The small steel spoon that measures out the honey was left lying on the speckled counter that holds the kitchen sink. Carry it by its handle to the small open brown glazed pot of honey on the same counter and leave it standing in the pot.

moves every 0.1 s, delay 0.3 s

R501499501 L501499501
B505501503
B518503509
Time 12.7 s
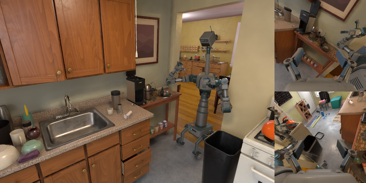C518 R643603758482538409411533531096e621650829 L688612674413510547541462583096e749684642

L499499499 B533505516
B543507521
B546507522
B540506520
B527504514
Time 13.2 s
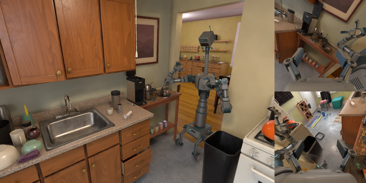C518 R633603747486538409410533527096e609651816 L681612665411511543537462585096e744684634

B512502506
hold
hold
hold
hold
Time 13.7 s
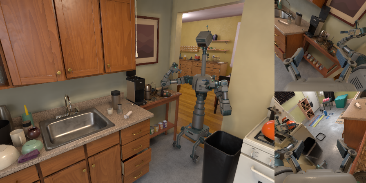C518 R625603733490538408409533524096e597650803 L676612653409510540533462586096e740684627

hold
hold
hold
hold
hold
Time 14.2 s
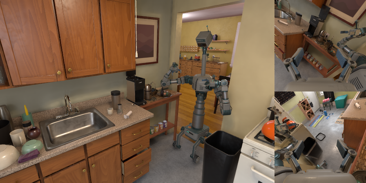C518 R624603734490538408409533524096e597650803 L676612654409510540533462586096e740684627

hold
R501495501e501497505 L501495501e504497500
R502491502e502491511 L502490502e510491499
R502486503e503487514 L502486502e513486500
R502482502e504483514 L502483502e512482501
R501478501e504480513 L502479501e511478501
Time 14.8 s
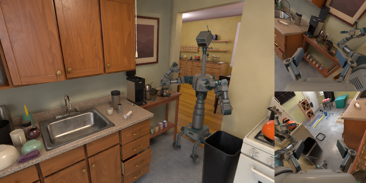C518 R625602734490538408409533524096e597649804 L676610654409510540533462586096e741683627

R501475501e504477511 L501475501e511475500
R501472501e503473509 L500471501e510471498
R500473502e503475508 L501473501e508473499
R500477502e503479508 L501477501e507478501
R500480501e503481507 L500479501e506480502
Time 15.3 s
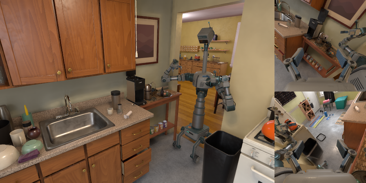C518 R625589734490538408409533524096e599634812 L677598655409510540533462586096e748668626

R500477501e503479506 L500477501e506477501
R501476501e502478505 L501477501e506477501
R501477501e502479505 L501477501e505478501
R501477501e502479505 L500477501e505477501
R500477501e502478505 L500477501e505477501
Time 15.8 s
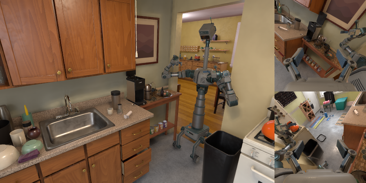C518 R625576734490538408409533523096e601621815 L677585655409510540533462586096e752655626

R500479501e502480505 L501479501e504479502
R501479501e502480505 L501479501e504479501
R501478501e502479504 L501477501e505477500
R500478502e502479504 L501477501e505477500
R500478502e502480504 L500478501e504479501
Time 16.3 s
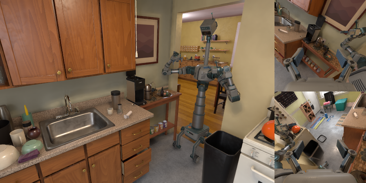C518 R625566734490538408409533523096e602611817 L676575654409510540533462586096e754644626

R501477501e501478504 L500478501e504477500
R501479501e501479504 L501479501e505478500
R501480501e501480504 L501479501e505479500
R501478501e501479503 L501478501e505478500
R501477501e501478504 L501477501e505476500
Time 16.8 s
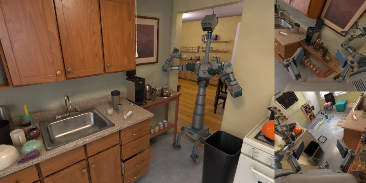C518 R625554734490538408409533523096e603599820 L676563654409511540533462586096e757631626

R501478502e501478505 L501478501e506477500
R500481502e502481506 L501481501e506479501
R500484501e502484507 L501485501e506483503
R501489501e502488506 L501489502e506488502
R501494502e501494504 Le505492501
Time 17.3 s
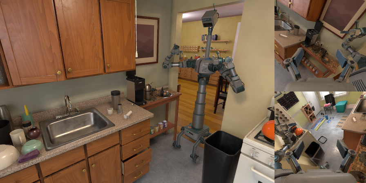C518 R625543734490538408409533523096e603587822 L676552654409510540533462586096e760619626

Re501497502 L501497501
hold
hold
R501498500
R502498499500499499500
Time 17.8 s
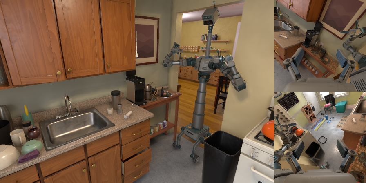C518 R625540734490539408409533524096e605581826 L676549654409510540533462586096e763613627

R504499495499498498500
R508501487499494496500
R512503479499491493500 L500498501
R514503473499489491500
R516504470499487490500
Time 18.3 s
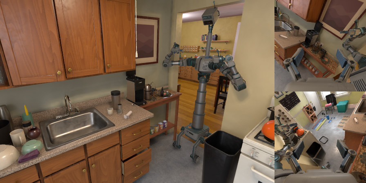C518 R626540732494538408409535521096e604581824 L676549654409510540533462586096e763613627

R516503472499488491500
R514502477499490493500
R510501485499493495500 L502498502
R505500494499496497500
R502499500
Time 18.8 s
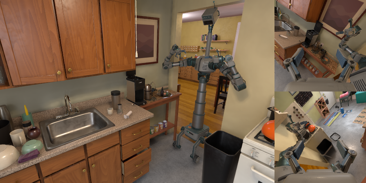C518 R632543716520535408414550501096e602587809 L676549654409511540533462586096e763613627

hold
hold
hold
hold
R501498503
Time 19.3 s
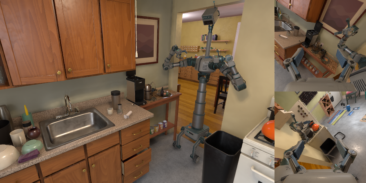C518 R634543712526533409416554495096e602589804 L676548654409510540533462586096e763613627

R501497504
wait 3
B501500500
B505500502
B513501506
B521502510
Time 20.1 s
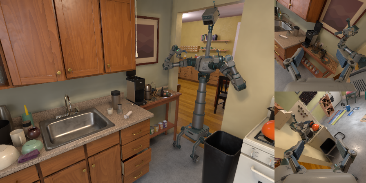C518 R634543713526533409416554496096e602589804 L676548654409510540533462586096e763613627

B529503514
B536503517
B543504520
B549505523
B554505526
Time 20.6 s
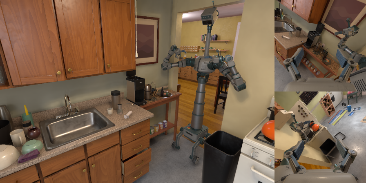C518 R629543706528533410416554493096e593589795 L673548648408510537531462587096e760613622

B559506529
B563506530
B566507531
B567507532
B569507533
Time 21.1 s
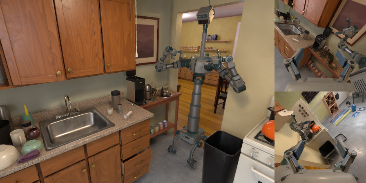C518 R610543676538533414417554484096e563589757 L660548623404511527521462590096e748613605

B570507534
B568507533
B567507532
B565507531
B560506528
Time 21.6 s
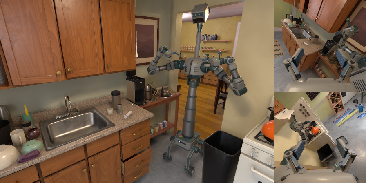C518 R593543641547533418419554475096e540589721 L648548594402511516511462592096e740613589

B556506527
B552505525
R502498503 B546504522
B539503519
B533503515
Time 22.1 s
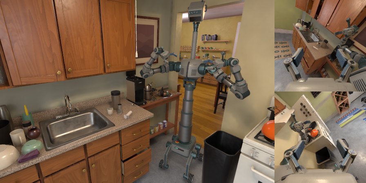C518 R581543603557533425423554466096e518589677 L641549563401511505500462592096e733613569

B525502512
B517502508
B510501505
hold
hold
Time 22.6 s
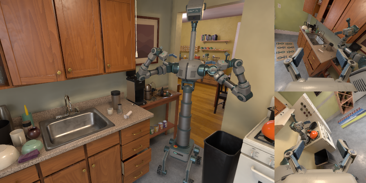C518 R575543580562533429426554461096e507589648 L638549544401511498494462592096e729613556

hold
hold
hold
hold
hold
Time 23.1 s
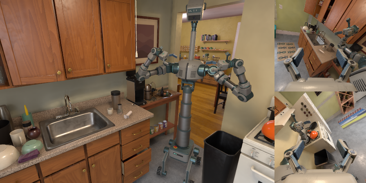C518 R575543579562533429426554460096e507589647 L638548544401510497494462592096e729613555

hold
hold
hold
B503499502
B512498510
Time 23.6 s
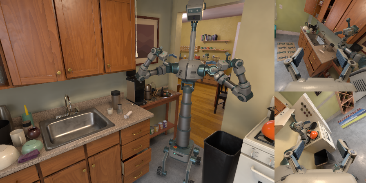C518 R575543579562533429426554460096e507589647 L638548543401510497493462592096e729613556

B525495521
B538492532
B549491539
B557490545
B558490547
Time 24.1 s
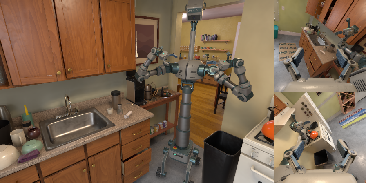C518 R575542572565533432427553457096e500589632 L639548539401510493489462592096e727613553

B558490548
B552492543
B543493536
B532495527
B520496516
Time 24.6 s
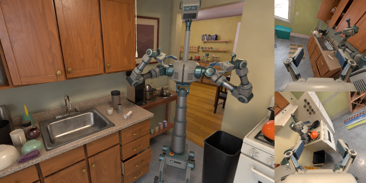C518 R568543539575533443435554446096e488589593 L637548517403511477475462589096e724613548

B508499504
B507500494
B514500485
B525500477
B535501470
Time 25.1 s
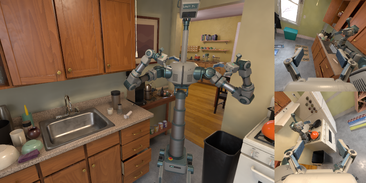C518 R568543522580533449440554441096e483589569 L639548505405511470468462587096e722613542

B543501463
B550500457
B557500451
B562500447
B565500443
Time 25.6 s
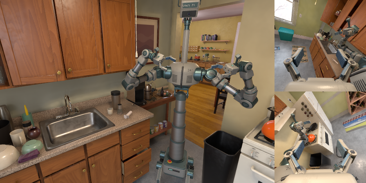C518 R555543509573533441434554448096e474589565 L623549485403510480478462590096e707613509

B566500442
B568500441
B568500442
B566500443
B561500446
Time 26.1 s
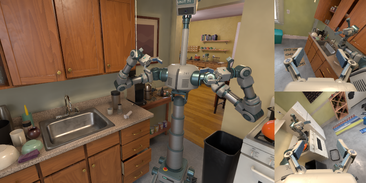C518 R527543492561533428425554461096e459589562 L590549455401510499495462592096e680612466

B557500450
B552500455
B545501461
B536501468
B528501475
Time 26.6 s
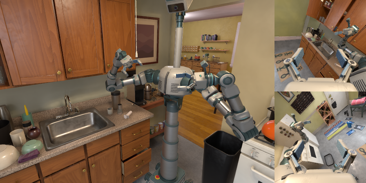C518 R489543477543533416418554479096e438589562 L542549428403511522516462591096e629612415

B519501483
B510500491
hold
hold
hold
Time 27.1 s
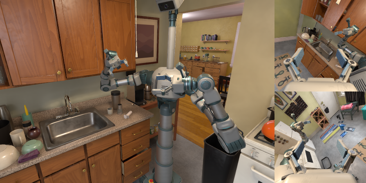C518 R472543474534533412417554488096e431589562 L519549420406511531525462589096e609613400

hold
hold
R497502503501501500500
R495506509501502500494
R490514518503505499500
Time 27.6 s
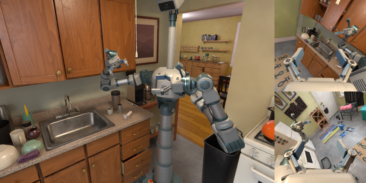C518 R473543475534533412416554488096e431589562 L520548420406510531525462589096e609613401

R483522526505508498489
R478529533506510498500
R475533536507511498494
R474535537507511498500
R474535536508512498493e520512556
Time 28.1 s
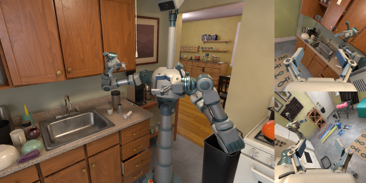C518 R468549481528537411417555497084e432592573 L520548420406510531525462589096e609613401

R475535536508512498500e525509553
R475535536508512499493e528511548
R475535535508511499500e529517537
R474536535508511498494e528526523
R474535535508512498500
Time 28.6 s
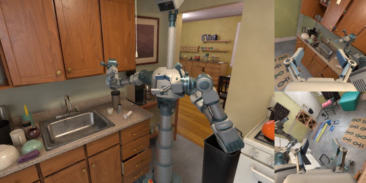C518 R454571503509548413422558524070e448601609 L520548420406510531525462589096e609613401

R474535535508512498493
R475535535509512498500
R475536536509513498494
R474536537508513498500
R474536536508512498494
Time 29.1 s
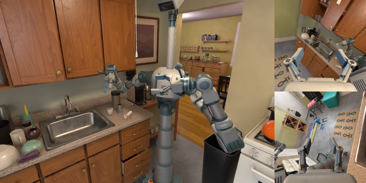C518 R442588521495559419431557545054e461614616 L520548420406510531525462589096e609613401

R474536536509512498500
R474535536508513498494
R477534537508513498500
R483533539508512498500
R494528541508512498500
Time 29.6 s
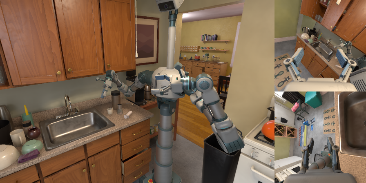C518 R427610543480571433448550569040e479627621 L520548420406511531525462589096e609613401

R506522543508513498500
R517518545509513498500
R523516546509512497497e543496518
R525515547508512497500e546493518
R526514548508513497500e548491517
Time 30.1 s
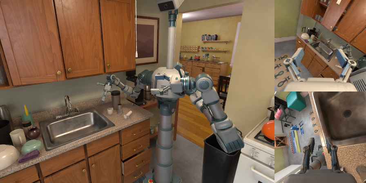C518 R423625563470580448466542584036e492630624 L519548420406511531525462589096e609613401

R526514547508513497500e548488515
R526514548508512497500e548490508
R525515547507512497500
R525515547507512497500
R526515548508513496500
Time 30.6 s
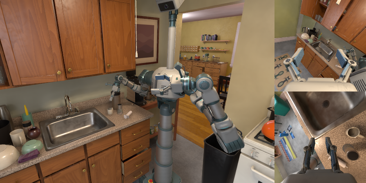C518 R437633588465588468489530595033e518627631 L520548420406510531525462589096e609613400

R526514547508513496500
R526514547508512497500
R526515548508512497500
R525515548508512497500
R525514548508513497497e526497488
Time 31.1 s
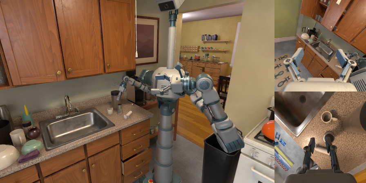C518 R454641615466593491515515598033e545624627 L520548420406510531525462589096e609613401

R525514547508513497500e518508482
R525514547508512497500e515509482
R522515545507511497500e513503489
R519517544507510497500
R509519539505508498500
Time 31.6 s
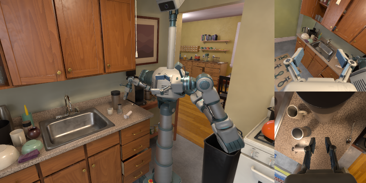C518 R468649641471595512537500593030e558624619 L520548420406510531525462589096e609613401

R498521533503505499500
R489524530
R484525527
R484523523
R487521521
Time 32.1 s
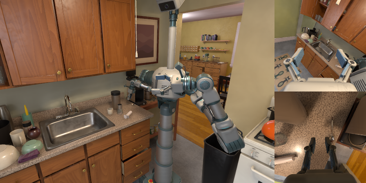C518 R475657660477595523549491587030e559624619 L520548420406510531525462589096e609613401

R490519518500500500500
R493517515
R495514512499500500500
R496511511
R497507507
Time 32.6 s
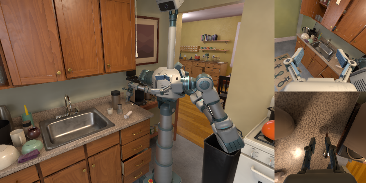C518 R469669674478595523549490586030e550626623 L520548420406510531525462589096e609613401

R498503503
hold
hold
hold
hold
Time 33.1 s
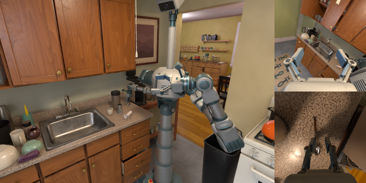C518 R467675679478595522549491587030e546627625 L520548420406510531525462589096e609613401

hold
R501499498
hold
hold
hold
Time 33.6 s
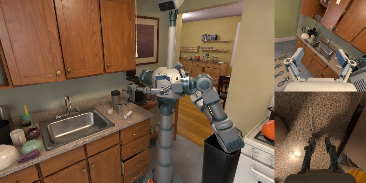C518 R467675679478595522549491587030e546627624 L520548420406510531525462589096e609613401

R498499500e496503499
R494499501499500500500
R487499502
R480499503498500501500
R474499504497500502500
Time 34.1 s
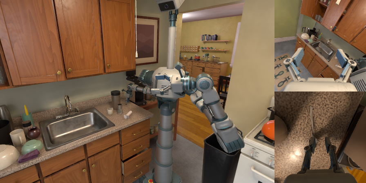C518 R466675678478595522549492587030e544627624 L520548420406510531525462589096e609613401

R471498505497499502500
R471499505497499501500
R475500505497500501500
R482503503
R489505502500500501500
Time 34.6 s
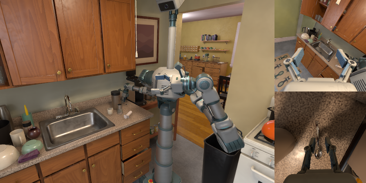C518 R452676681476596516549498587030e532627630 L520548420406510531525462589096e609613401

R496504500500500501500
R500502499
hold
hold
hold
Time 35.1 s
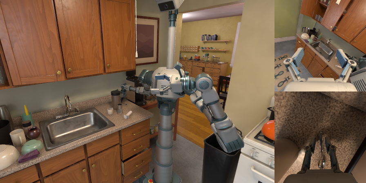C518 R446678683474596514549500587030e526627631 L519548421406511531525462589096e609613401

hold
hold
R502498500
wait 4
R500500500500500501500
R500502500
R501503499
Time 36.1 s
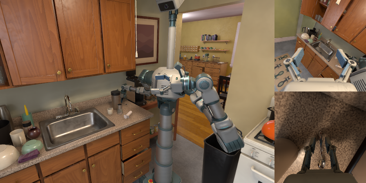C518 R446678683474596515549500587030e526627631 L520548421406511531525462589096e609613401

R501503499
R501498500
hold
hold
hold
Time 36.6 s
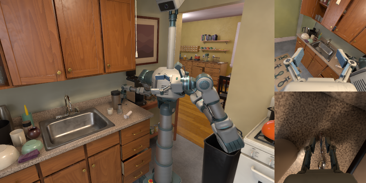C518 R446680683473595515549500587030e526627630 L520548420406510531525462589096e609613401

hold
hold
R501498499500500500489
R501498499500500500470
R501498500
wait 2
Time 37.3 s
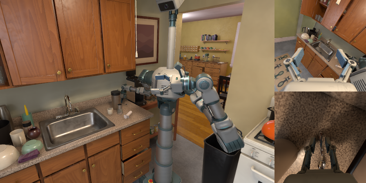C518 R446679683473595515549500587022e526627630 L520548420406511531525462589096e609613401

hold
R501496500
R502493500
R503487500
R505482499
R511478496
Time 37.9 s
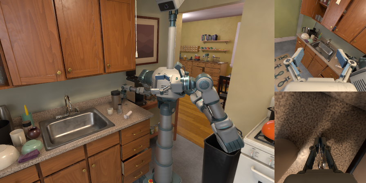C518 R446679683473595515549500587007e527627631 L520548421406511531525462589096e609613401

R519478492
R527480486501500501500
R534483483e535503488
R537484481
R538484481501500501500
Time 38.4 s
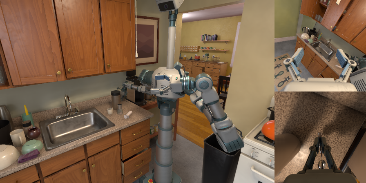C518 R452669680473595515549500587007e537625630 L519548421406511531525462589096e609613401

R538484481e536500481
R537483480501499501500e530509474
R535480477501499502500e529509472
R532476475500498504500e532503473
R529470472500497507500
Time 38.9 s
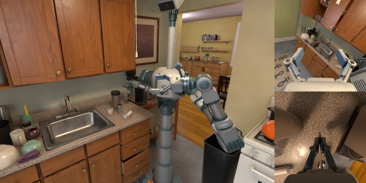C518 R472660669472594518549498587007e556627619 L520548420406511531525462589096e609613401

R527467471500497509500e531497470
R525467472500496509500e521506466
R521472475500496507500e514508469
R514480483500498505500
R507489491500499503500
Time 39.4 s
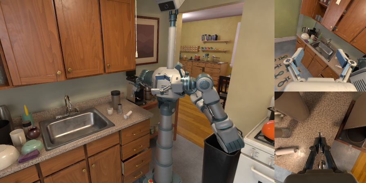C518 R488645654460589520545501589007e571628601 L520548420406510531525462589096e609613401

R502495497
hold
hold
R499500501
hold
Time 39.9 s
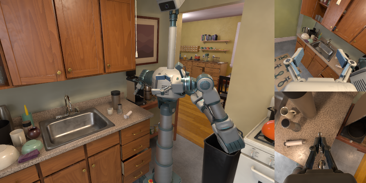C518 R493637646453586519542503591007e574628595 L520548420406510531525462589096e609613401

hold
R499500501
R498501502
hold
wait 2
B501500500
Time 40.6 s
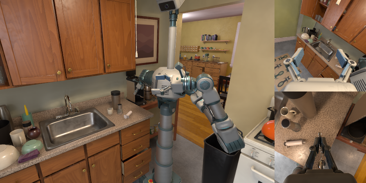C518 R492637646453586519542503591007e574628595 L520548420406510531525462589096e609613401

B506500501
B513500502
R497499500500500500500 B521500504
B529500505
B536500506
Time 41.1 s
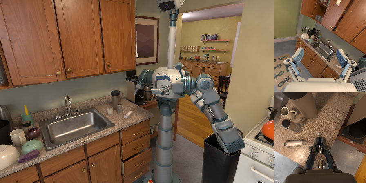C518 R491637646453586519542503591007e573628595 L520548420405510531525462589096e608613400

B543500508
R498500499 B548500509
B554499509
B559499510
R498499499 B563500511
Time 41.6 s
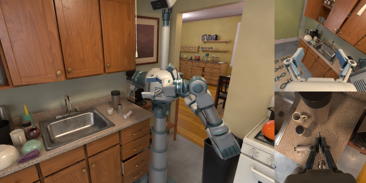C518 R471638630452586517539503592007e554628581 L505548405405510528523462590096e594613387

B565500512
B569500512
B570500512
B570500512
B570500512
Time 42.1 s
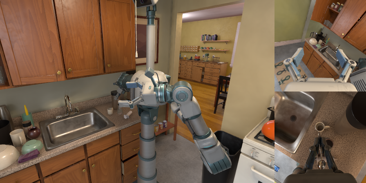C518 R439638604452586515536503593007e524628559 L483548380404510524519462591096e573613367

B569500512
B566500512
B565500512
B561500511
B555500509
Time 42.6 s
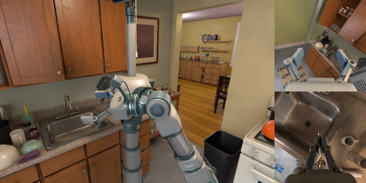C518 R408637577451586513532503595007e499628538 L461548355403511520515462591096e554613348

B550500508
B544500508
B539500507
B531500505
B524500504
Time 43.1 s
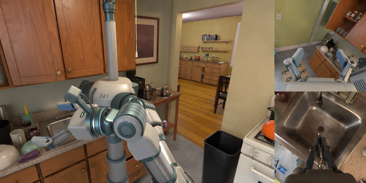C518 R380637550451586511528503596007e469628512 L442549330402510516511462592096e534613325

B516500503
B508500502
hold
hold
hold
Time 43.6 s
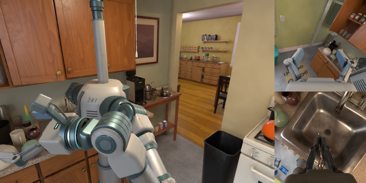C518 R371637540451586511526503596007e461628504 L436549321402511515510462592096e528613318

hold
hold
R497499499500500501500
R494499498500499503500
R488499496500497507500
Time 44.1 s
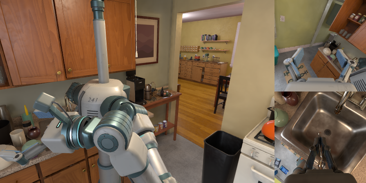C518 R371637540451586511526503596007e460628503 L437548322402510515510462592096e527613317

R482499492499496511500
R477499489499495513500
R473498487499494515500
R472498487499494517500
R472498487499494518500
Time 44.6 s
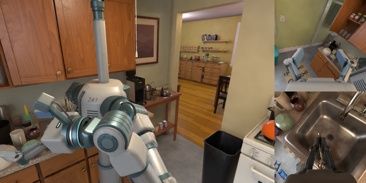C518 R363637537438578507519507598007e458633499 L437548322402510515510462592096e527613317

R473498487500494517500
R473497487500494516500
R472497487499494517500e482518481
R471497487499494517500
R469498487499494516500
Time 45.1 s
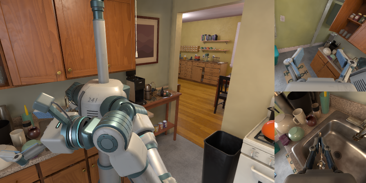C518 R350637530418557499506510599007e453641491 L437548322402510515510462592096e527613317

R468497487499494516500
R467496487499494517500
R466496487500494517500
R466496487500494516500
R467496487499494516500e468511488
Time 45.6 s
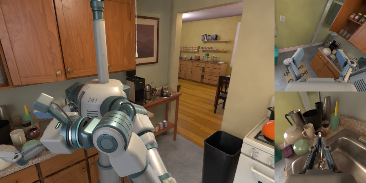C518 R332636523405528488490510599007e441649483 L437548321402510515510462592096e527613317

R468496488499495516500e465510487
R468496488499495516500e465508489
R471497489499495514500e468506492
R476497491500495512500e471503493
R485497495500497508500e481501496
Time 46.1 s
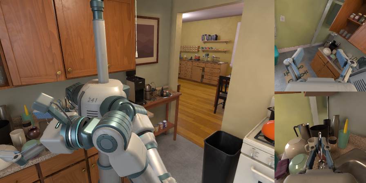C518 R313634516403498476476505597007e424656478 L436548321402510515510462592096e527613317

R492498498500499504500e490501498
hold
hold
hold
hold
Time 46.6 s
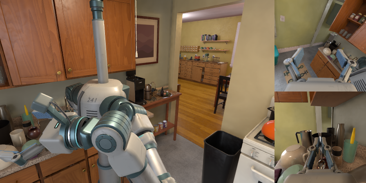C518 R303633512406482470470500595007e411658475 L436548322402511515510462592096e527613317

hold
R501499501
R502499501
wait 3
R497499501
R493500500
R488501500
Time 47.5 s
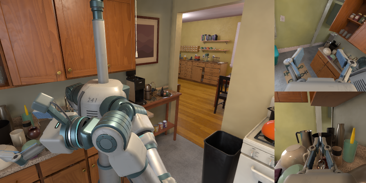C518 R304633513406482470470500595007e411658475 L436548322402510515510462592096e527613317

R483501499500499500500
R480502499
R480503499
R482505499
R485508499
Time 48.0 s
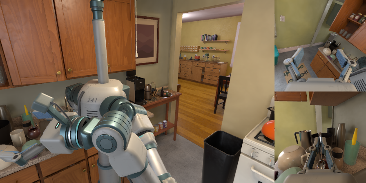C518 R296634512407482469469500595007e405657477 L436548322402510515510462592096e527613317

R491513500499500500500
R497518501
R499521501
R499521500
R497519499
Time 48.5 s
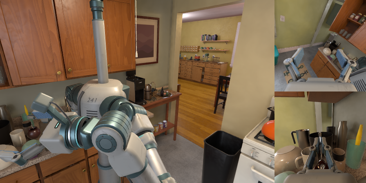C518 R289640512407481469468500595007e400657477 L436548322402511515510462592096e527613317

R495516498e492499494
R493514498
R493513498
R495509499
R498504500
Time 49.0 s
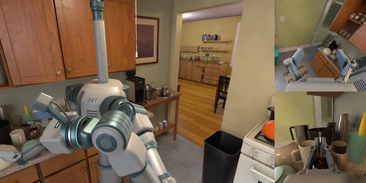C518 R287651511407481469469500595007e397657475 L436548322402511515510462592096e527613317

R500501500
hold
hold
hold
hold
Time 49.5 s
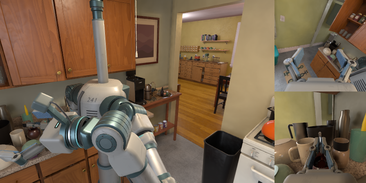C518 R285655510407482469469501595007e395657474 L436548322402511515510462592096e527613317

R500499501
R500501501
R500503501500501500500
R500504501
R501504500
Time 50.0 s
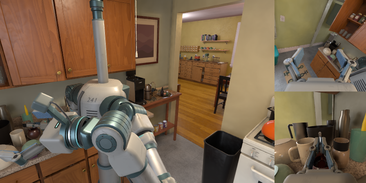C518 R285655510407482469469501595007e395657475 L436548322402511515510462592096e527613317

R501503500
R501503501
R501499501
hold
hold
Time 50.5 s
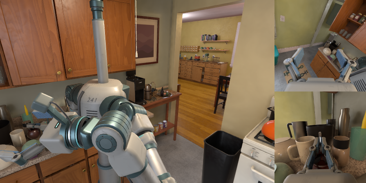C518 R285657510406481470469500595007e394657474 L436548322402510515510462592096e527613317

hold
hold
hold
R500499501500500500512
hold
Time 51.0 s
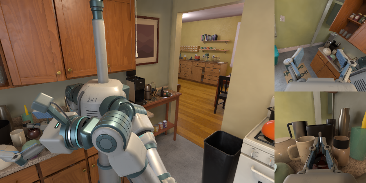C518 R285657510406482470469500595007e394657474 L436548322402510515510462592096e527613318

hold
hold
R500498501500500500510
hold
hold
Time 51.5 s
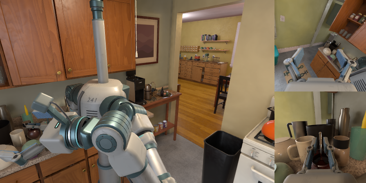C518 R285657510406482470469500595019e394657474 L436548322402511515510462592096e527613318

hold
hold
R503499501
R505498502
R510497504
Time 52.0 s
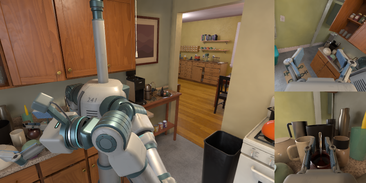C518 R285657511406482470469500595029e394657474 L436548322402511515510462592096e527613317

R515496506500500500505
R520494508
R525491510500500500520
R530485512
R533481512500500501521
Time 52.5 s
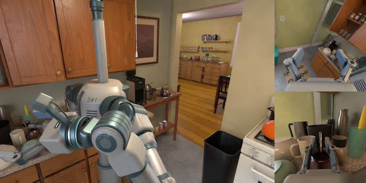C518 R290656512406482470470500595032e398657474 L436548322402511515510462592096e527613317

R533480512
R530481512500499501510e519499502
R521486508
R512492505
R504496503499500500500
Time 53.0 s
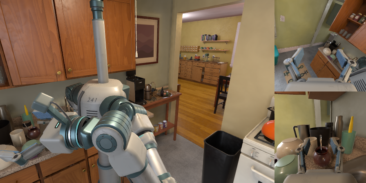C518 R307648517406482470470500595065e411657476 L436548322402510515510462592096e527613317

R501498502
hold
hold
hold
hold
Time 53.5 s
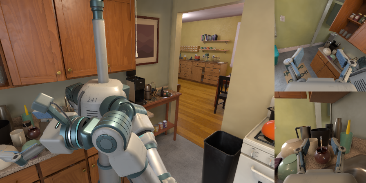C518 R311645519406482470469500595067e415657476 L436548321402510515510462592096e527613318

hold
hold
hold
hold
hold
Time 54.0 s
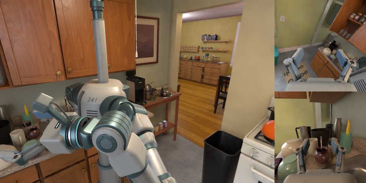C518 R311645519406482470469500595067e415657476 L436548322402510515510462592096e527613318

hold
hold
hold
hold
hold
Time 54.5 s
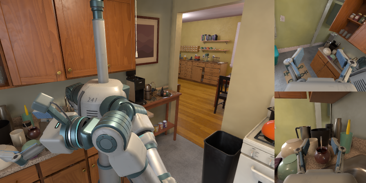C518 R311645519406482470469500595067e415657476 L436548322402510515510462592096e527613318

hold
hold
hold
hold
hold
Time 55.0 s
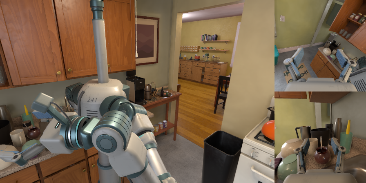C518 R311645519406482470469500595067e415657476 L436548322402510515510462592096e527613318

done
